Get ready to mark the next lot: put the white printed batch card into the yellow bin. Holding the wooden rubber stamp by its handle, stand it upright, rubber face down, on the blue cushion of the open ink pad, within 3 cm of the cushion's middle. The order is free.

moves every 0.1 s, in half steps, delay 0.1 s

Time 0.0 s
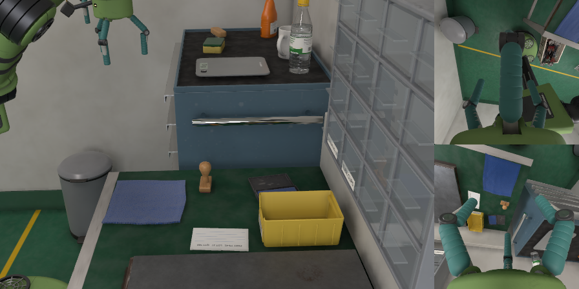C527 R443574499500600500427500569102e421535436 L412570585500600500573500431102e343528584

hold
R505506495500504500500
R516518488500510500500
R532538474500520500500
R552560461500530502500
R568580449498540502500
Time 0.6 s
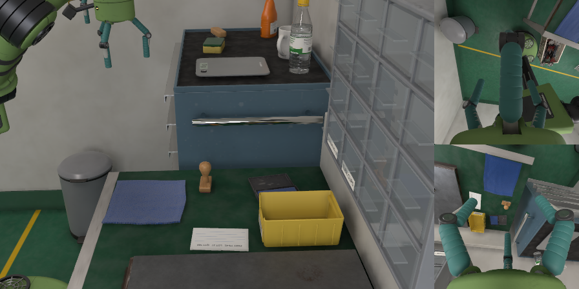C527 R445576498500600500430500572102e422537435 L412570585500600500573500431102e343528584

R577592442498546502500
R581598436498550502500e520570468
R584600435498552502500
R584600435498552502500
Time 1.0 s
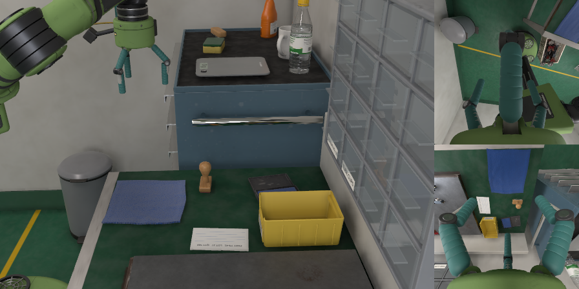C527 R456589490498600500449499586102e426548429 L412571585500600500573500431102e343528584

R584600435496552501500
R584600435496554501500
R584600433496554501500
R584600433498554502500
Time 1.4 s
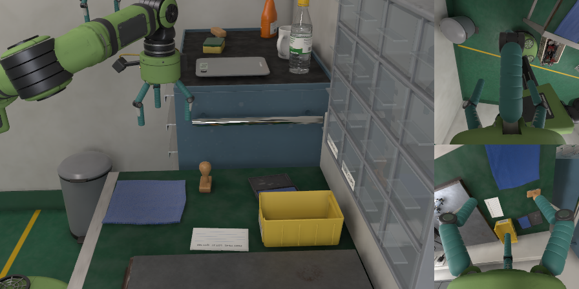C527 R469604479496600499475500597102e428557426 L412570585500600500573500431102e343528584

R584600431498552500500
R586600431498552500500
R586600431496552499500
R588602433496552499500
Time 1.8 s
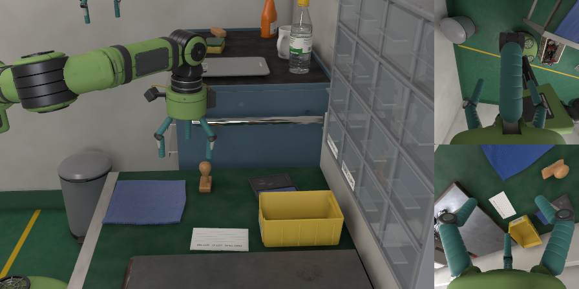C527 R482620469495600500504500600102e430562426 L412570585500600500573500431102e343528584

R586602433496554499500
R581604436498552500500
R570610443498552502500
R555620455498544502500
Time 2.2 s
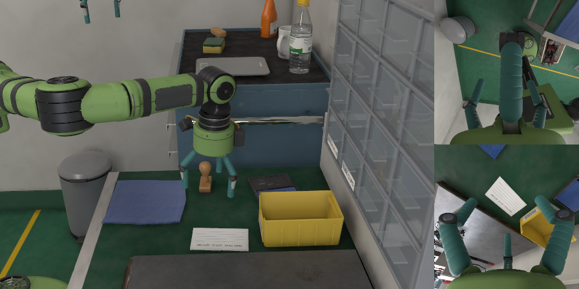C527 R496636459494600500531502595102e436576430 L412570585500600500573500431102e343528584

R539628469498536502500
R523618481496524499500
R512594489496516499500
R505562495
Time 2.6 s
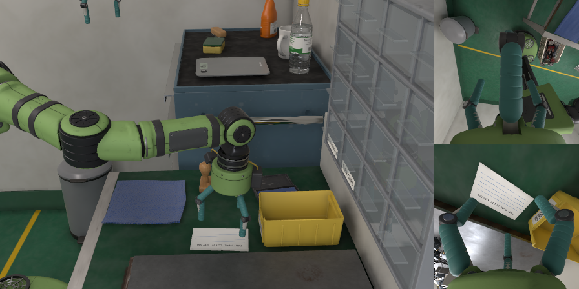C527 R503655453492600501551503586102e439594436 L412570585500600500573500431102e343528584

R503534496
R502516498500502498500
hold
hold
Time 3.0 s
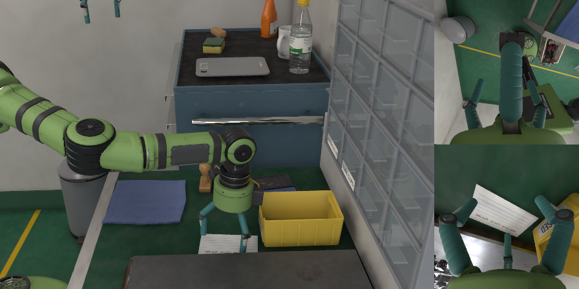C527 R504663452493600500554504584102e440598438 L412570585500600500573500431102e343528584

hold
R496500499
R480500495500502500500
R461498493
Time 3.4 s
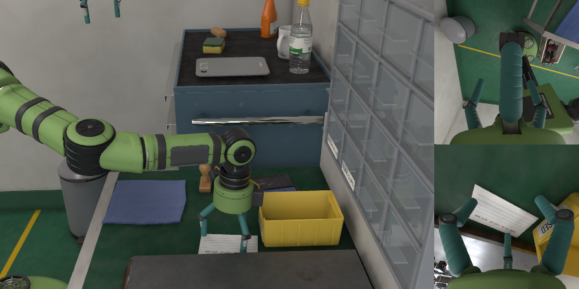C527 R504663452493600500554503584102e440598438 L412570585500600500573500431102e343528584

R441498490
R424498492500502500500e485342464 Le500502500
R416500493500504502500e489332488
R422500491502506502500
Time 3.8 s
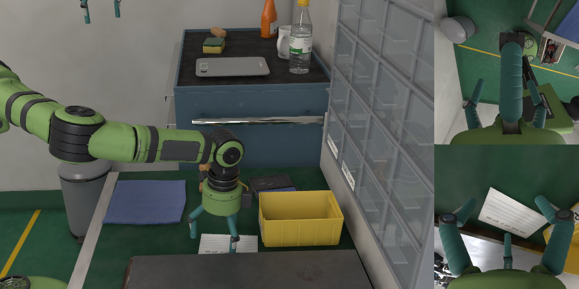C527 R497663451494600500555503584102e437584431 L412570585500600500573500431102e343528584

R435500487
R457500488
R475500493
hold
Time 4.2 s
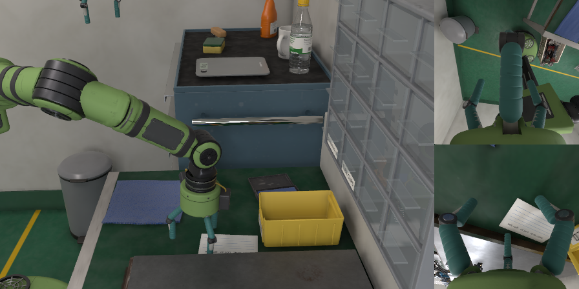C527 R486663450494600500557503582102e435566431 L412571585500600500573500431102e344529584

hold
hold
hold
hold
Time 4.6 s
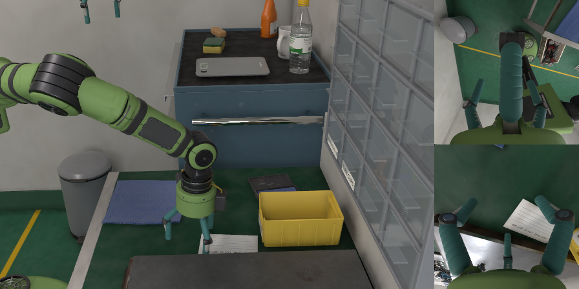C527 R484663449493600501557503582102e435565431 L412571585500600500573500431102e344529584

R500504500
R500508500
R500512500
R500512500
hold
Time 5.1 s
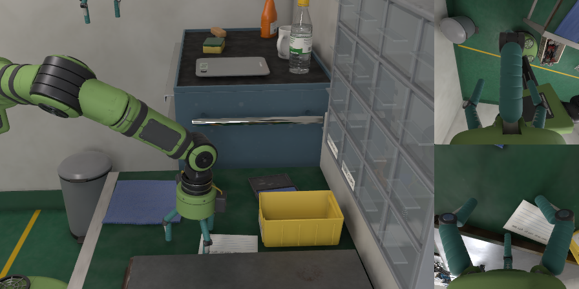C527 R484664449493600501557503582102e435566431 L412570585500600500573500431102e343529584

R500506500
hold
hold
hold
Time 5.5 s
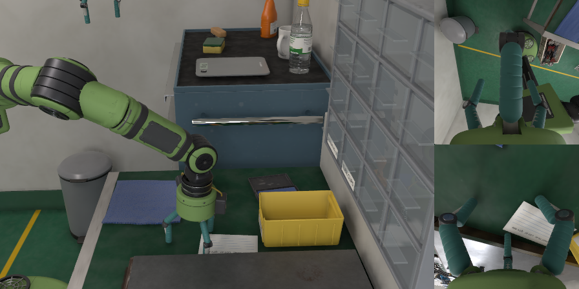C527 R484665449493600501557503582102e435567431 L412570585500600500573500431102e343529584

R498500500500500500486
hold
hold
hold
R498506500
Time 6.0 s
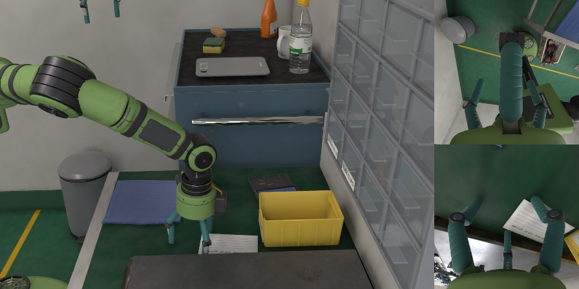C527 R485664449494600500557503582090e435566431 L411570585500600500573500431102e343528584

R498504500
R498500500
R498492500
R498482500
R500464500
R500452500
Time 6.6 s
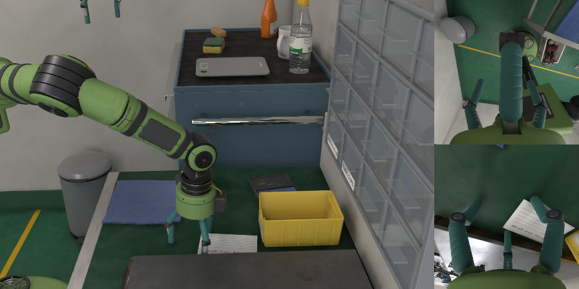C527 R484664449493600501557503582090e435565431 L412571585500600500573500431102e343529584

R500450500
R500456500
R500470500
R500482500
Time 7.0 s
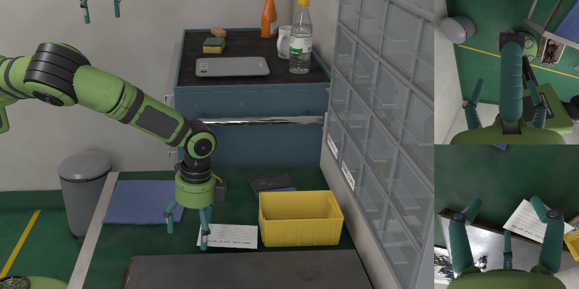C527 R484656449493600501557503582090e433560431 L412570585500600500573500431102e344529584

hold
R500496500
hold
hold
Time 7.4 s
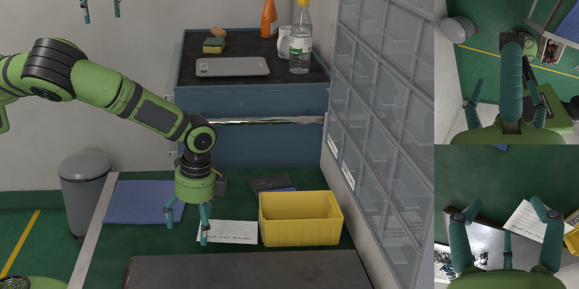C527 R484654449493600501557503582090e433558431 L412570585500600500573500431102e344529584

R504472501499514496500
R506446501499530492500
R510426501500542488500
R512426504500548486500
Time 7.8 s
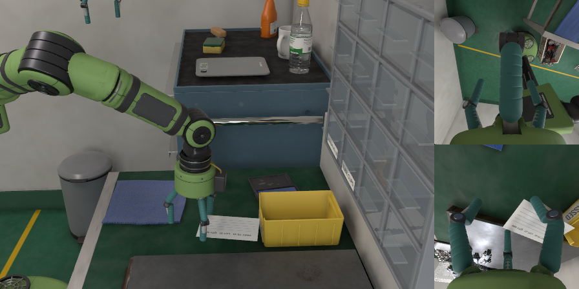C527 R485649449496600501564502577090e432556431 L412571585500600500573500431102e344529584

R516436502502550486500
R520446503502550486500
R522456503504550486500
R524462503504548484500
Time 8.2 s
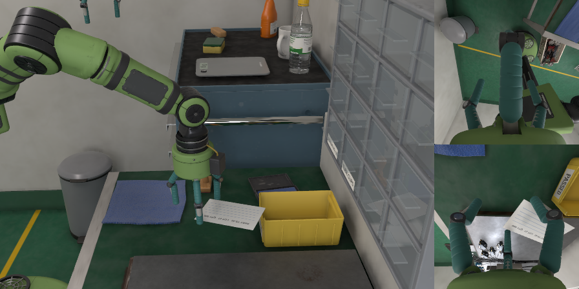C527 R487639450504600501582496557090e428547433 L412570585500600500573500431102e344529584

R524468503506548485500
R526472504508548485500
R528476504508548487500
R527480506510548487500e499476520
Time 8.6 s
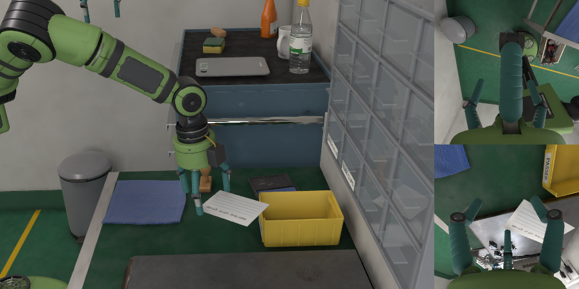C527 R491634450512599502593487534090e426542434 L412570585500600500573500431102e344529584

R529482506510548485500e501478522
R531484506510548485500
R532486504512548486500
R534486505512548486500
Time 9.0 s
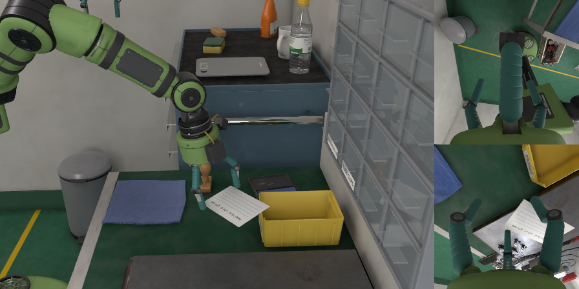C527 R496631451520598503598479507090e426539437 L412571585500600500573500431102e343528584

R534488505514548486500
R536488505514548486500
R537488507516548486500
R537490507516546486500
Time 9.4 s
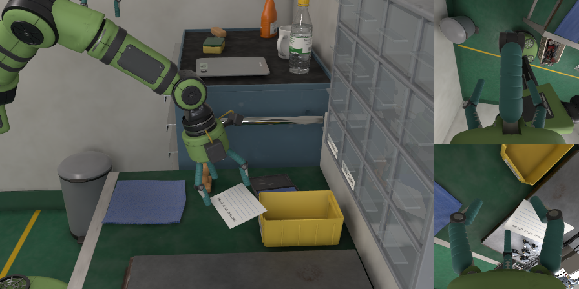C527 R501629452529596504594473480090e426537440 L412570585500600500573500431102e343529584

R537490507518546486500
R540492505518546486500
R542490506520546487500
R542490506520546487500
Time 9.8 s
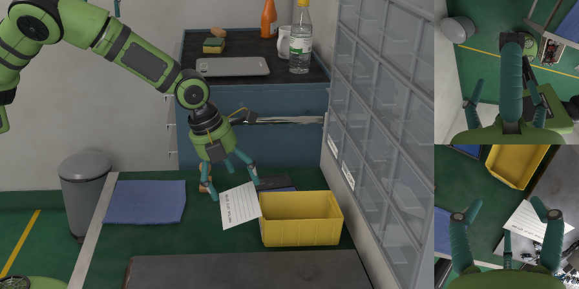C527 R507628453537593504583469454090e428537443 L412570585500600500573500431102e343529584

R542490506522544487500
R542490506522544487500
R543492508524544487500
R543492508524544487500
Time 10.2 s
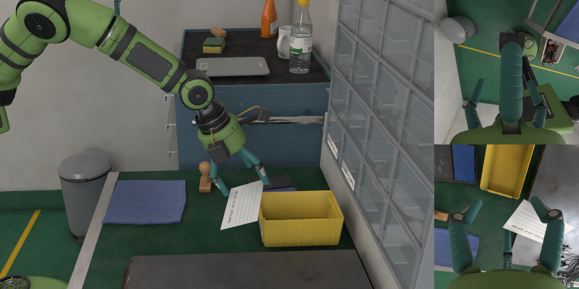C527 R514627454544590505567471432090e430537446 L412570585500600500573500431102e343529584

R545492508524542487500
R545492508526542487500
R548490507526542487500
R546492506528542488500
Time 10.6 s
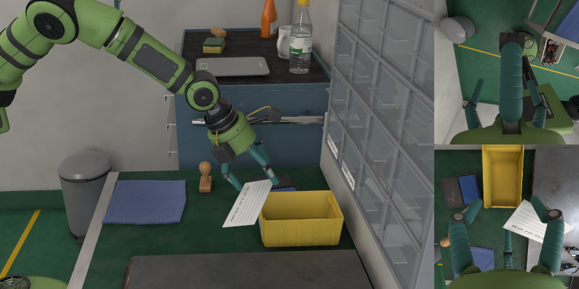C527 R521625455551586506547477415090e433538449 L412570585500600500573500431102e343529584

R548490507528540488500
R547492508530540488500
R549490509530540486500
R550492507530540486500
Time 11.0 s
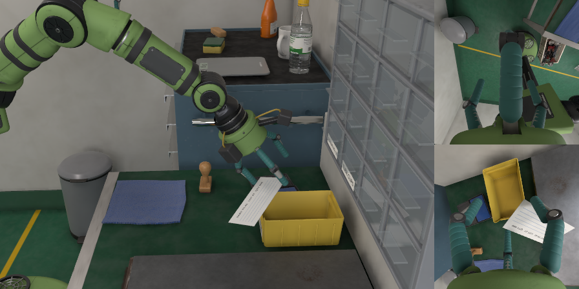C527 R528624456558581506526489404090e435540451 L412570585500600500573500431102e343529584

R551492509532538486500
R552492507532538488500
R551490509534536488500
R552490507534536488500
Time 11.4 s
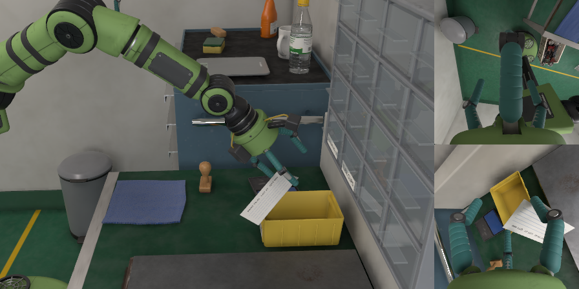C527 R536623458565576507504505400090e438544453 L412570585500600500573500431102e343529584

R553490509534536488500
R553490509536536487500
R555492510536534487500
R552492507536532489500
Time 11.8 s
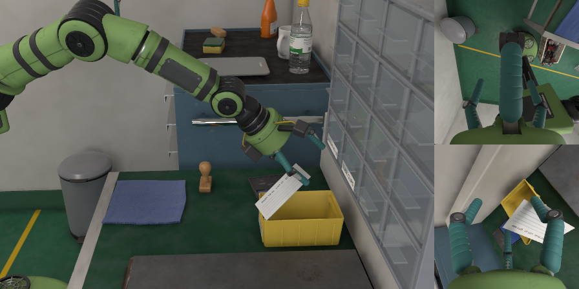C527 R545621459571570507486524404090e442548455 L412570585500600500573500431102e343529584

R540494505525522491500
hold
R508498501
R502498500502502498500
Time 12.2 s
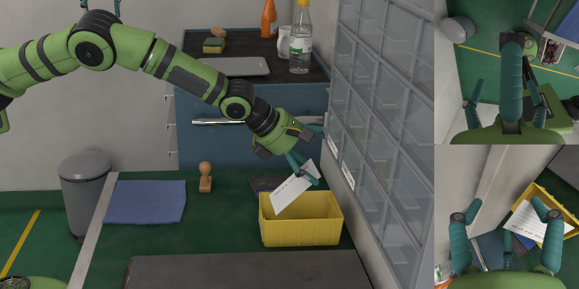C527 R551620460575566508476538411090e444553457 L412571585500600500573500431102e343529584

hold
hold
R500520500
R500542500
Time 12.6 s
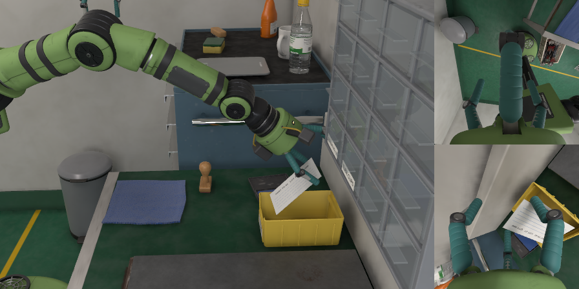C527 R551620460575566508475538411090e445553457 L412570585500600500573500431102e343529584

R498576498
R500596498
R500594498
R500574498
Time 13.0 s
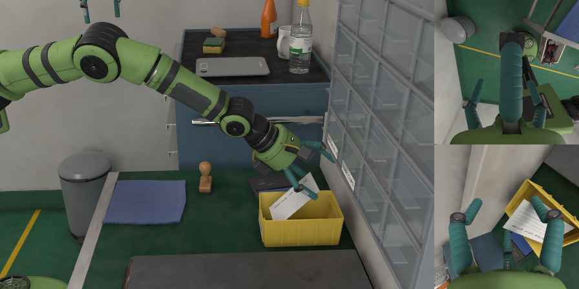C527 R551631460575566508475538411090e446559456 L412570585500600500573500431102e343529584

R498544498
R498524498500500500508
R498510500
hold
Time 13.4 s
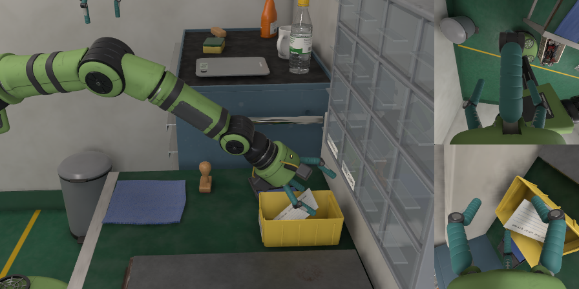C527 R551639460575566507475538411097e448565455 L412570585500600500573500431102e343529584

hold
hold
hold
R489486509498494502500
R477470517497488506497
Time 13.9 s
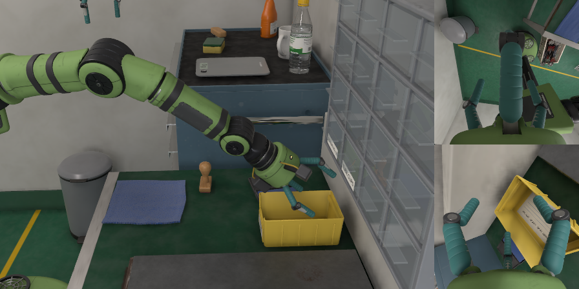C527 R551639460575566508475538411098e448566455 L412570585500600500573500431102e343529584

R455448534495478509500
R433436545492470513495
R412448557490462515500
R397470561490458517494
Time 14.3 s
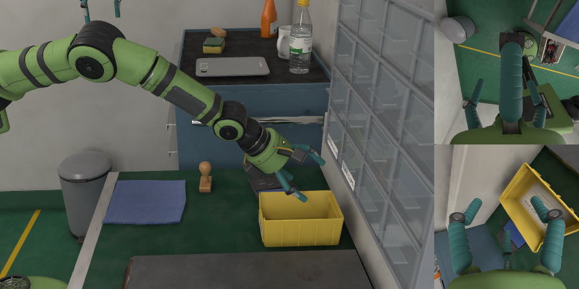C527 R544632465570570514484535407090e445557453 L412571585500600500573500431102e344529584

R388492565489456519500
R384504569487454518495
R381510573487454518500
R379512572487452518494
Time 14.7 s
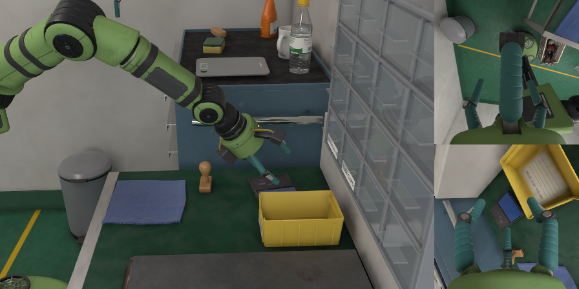C527 R527630475559577525504528404080e438546449 L412570585500600500573500431102e344529584

R379512574489452521500
R379512572489452521495
R381512573489454521500
R383516573487454518500
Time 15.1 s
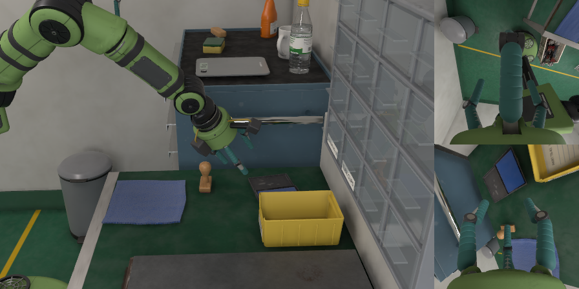C527 R508632486544584533525524406069e433539448 L412570585500600500573500431102e344529584

R391528576489458519500
R405538576490462515500
R427542563492472513500
R451536550495480509500
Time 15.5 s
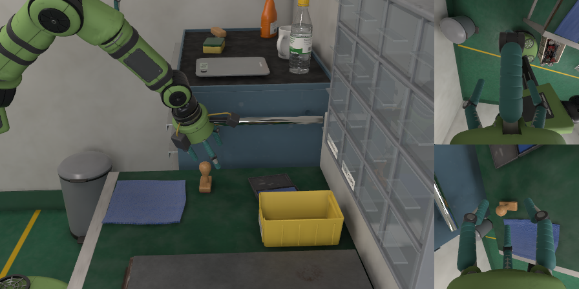C527 R491636498528589536544521413069e432536452 L412570585500600500573500431102e344529584

R472524530497488506500
R485514518
hold
hold
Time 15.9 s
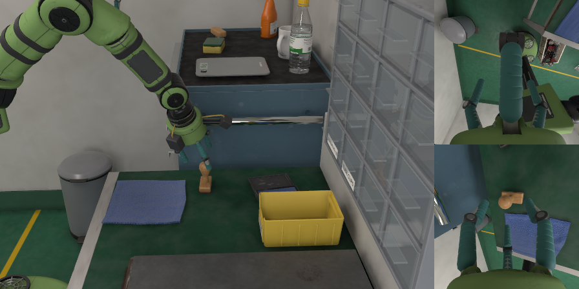C527 R486640503523591536549521415069e434536456 L412571585500600500573500431102e344529584

hold
hold
R503512506
R506526515500500500489
R511544524
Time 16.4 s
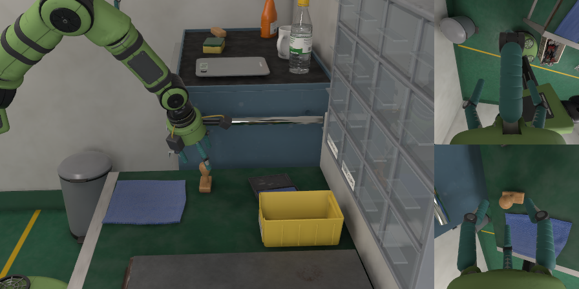C527 R486641504523591536549521415069e435537456 L412570585500600500573500431102e343529584

R514556528500500500483
R515556524
R511546520
R507528511
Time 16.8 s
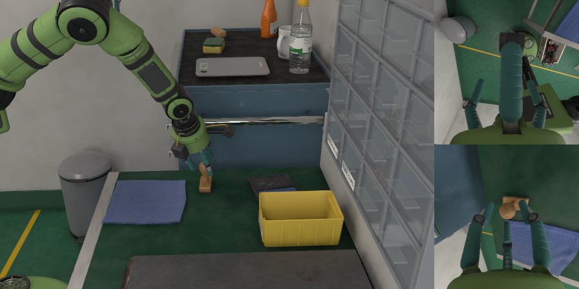C527 R489649508523591536549521415051e440542460 L412571585500600500573500431102e343529584

R503514506502500500466
R502506502
hold
R500504500500500500500
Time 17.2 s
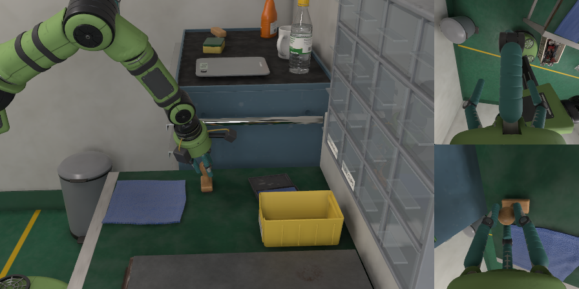C527 R489651509523590536549522416029e442545461 L412570585500600500573500431102e343529584

R500498500
R504484499498502500500
R513466496500506500500
R530446490500516500500
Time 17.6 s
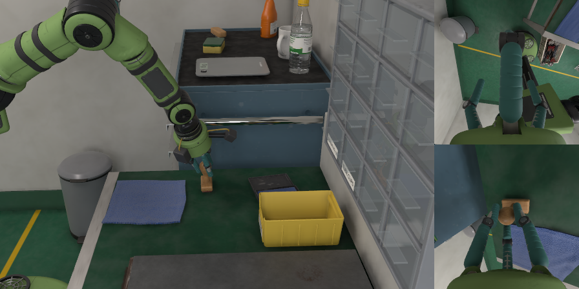C527 R489651509523591536549521415029e442545461 L412571585500600500573500431102e343529584

R545438484500524500500
R560452478500534500500
R572470474500542500500
R579488470500546500500
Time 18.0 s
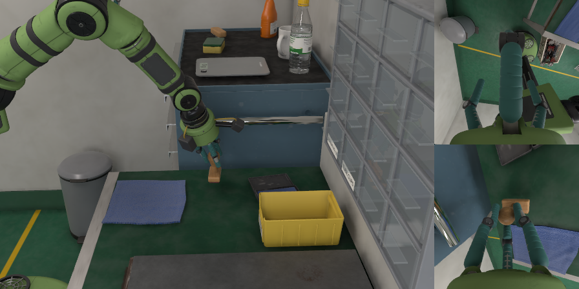C527 R496642506527590533537522410029e439540462 L412570585500600500573500431102e344529584

R583496469500548500500
R583498469500548498500
R583498469500548498500
R583498469498548498500
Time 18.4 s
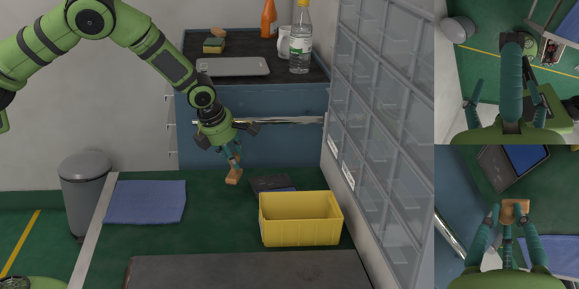C527 R509641501534591525513522403029e441541468 L412570585500600500573500431102e343529584

R583498469498548500500
R583500469500550500500
R583500469500548500500e525548540
R581506469500548498500e526558532
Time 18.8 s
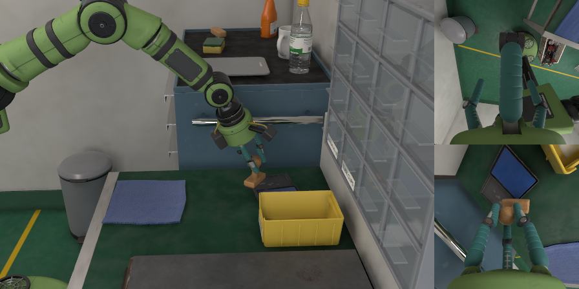C527 R522641496539591514487521403029e444546476 L412570585500600500573500431102e343528584

R575512470500544498500e527566524
R562524474500534498500e524570515
R547528480500524498500e522564505
R530522488500514500500e512546502
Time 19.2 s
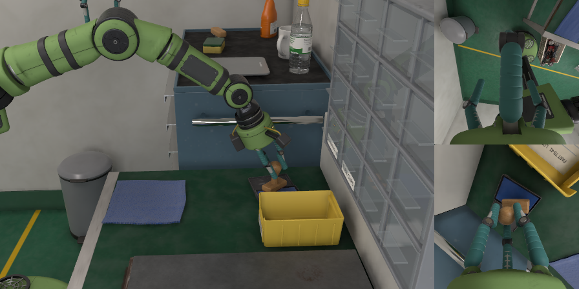C527 R534643492542591505465521409029e449556481 L412571585500600500573500431102e343528584

Re508526499
hold
R500500498
hold
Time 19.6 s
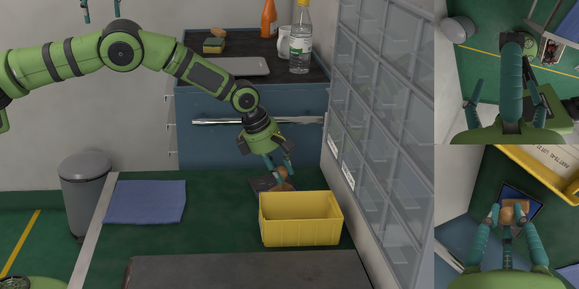C527 R536646491542591503461521410029e451562481 L412570585500600500573500431102e343528584

hold
R500504500500504498500
R500506502500510498500
R499510506500514500500e498506512
R499512506500518500500e502510516
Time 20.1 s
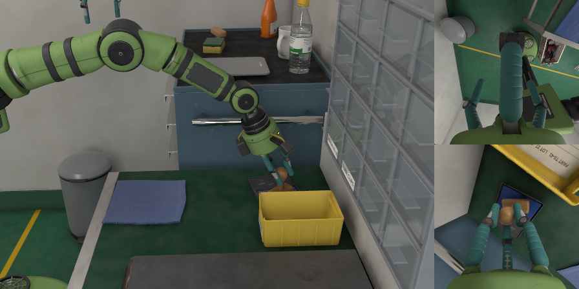C527 R536646491543590502459522411029e451562481 L412570585500600500573500431102e343528584

R499512506500518500500e502510514
R499510504498514500500e501508510
R500506502500510500500
R500504500500506500530
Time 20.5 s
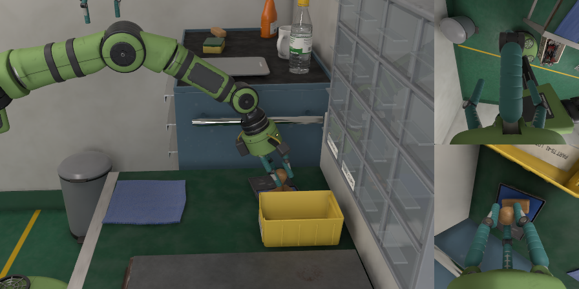C527 R536648492543590498451521415029e451563483 L412570585500600500573500431102e343528584

hold
R500502500
hold
R498496500
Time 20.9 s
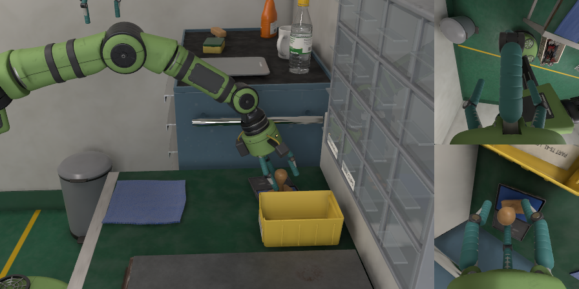C527 R536648492543590498449522416059e451564484 L412571585500600500573500431102e343528584

R492484501e497482492
R486470500500500500505e491464481
R473444502e481436473
R459422502500500500518e474416468
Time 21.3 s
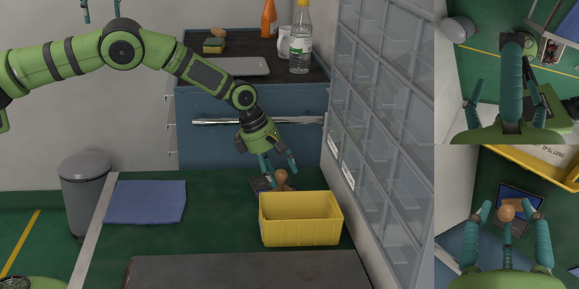C527 R535646492543590497450521416064e450562483 L412571585500600500573500431102e343528584

R439410502e461398458
R421410499500500500521e450392451
R409424498e445400448
R410438496500500502514e442412450
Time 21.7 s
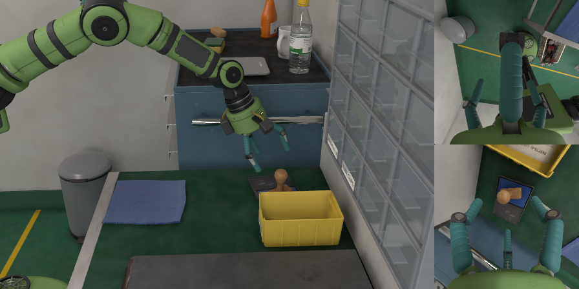C527 R526632492543590498450522416095e445547477 L412571585500600500573500431102e344529584

R422456493e454436455
R440470496e465458463
R464484497e479478475
hold
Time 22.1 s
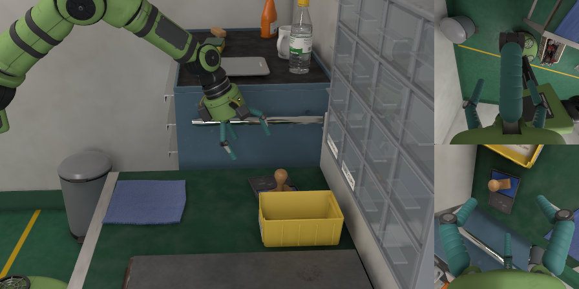C527 R514625491543590498450522416102e437535469 L412570585500600500573500431102e344528584

hold
hold
hold
hold
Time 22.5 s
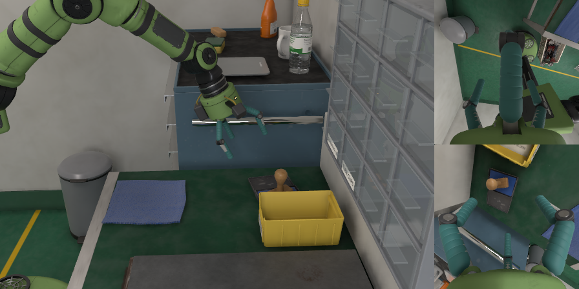C527 R513625491542591497449521416102e436534468 L412571585500600500573500431102e344529584

hold
hold
hold
hold
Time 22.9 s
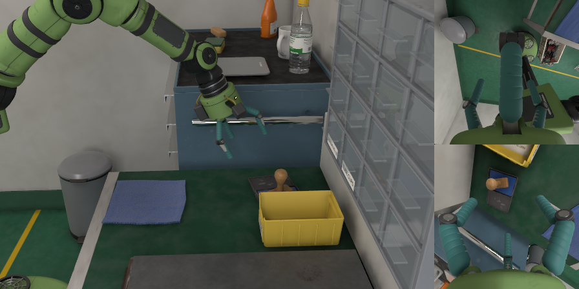C527 R513625491542591497449521416102e436534468 L412570585500600500573500431102e344529584

hold
hold
hold
hold
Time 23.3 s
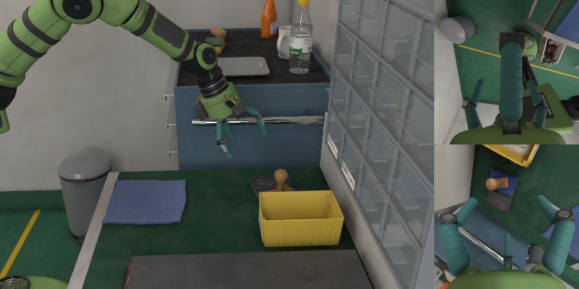C527 R513625491542591497449521416102e436534468 L412570585500600500573500431102e344529584

done
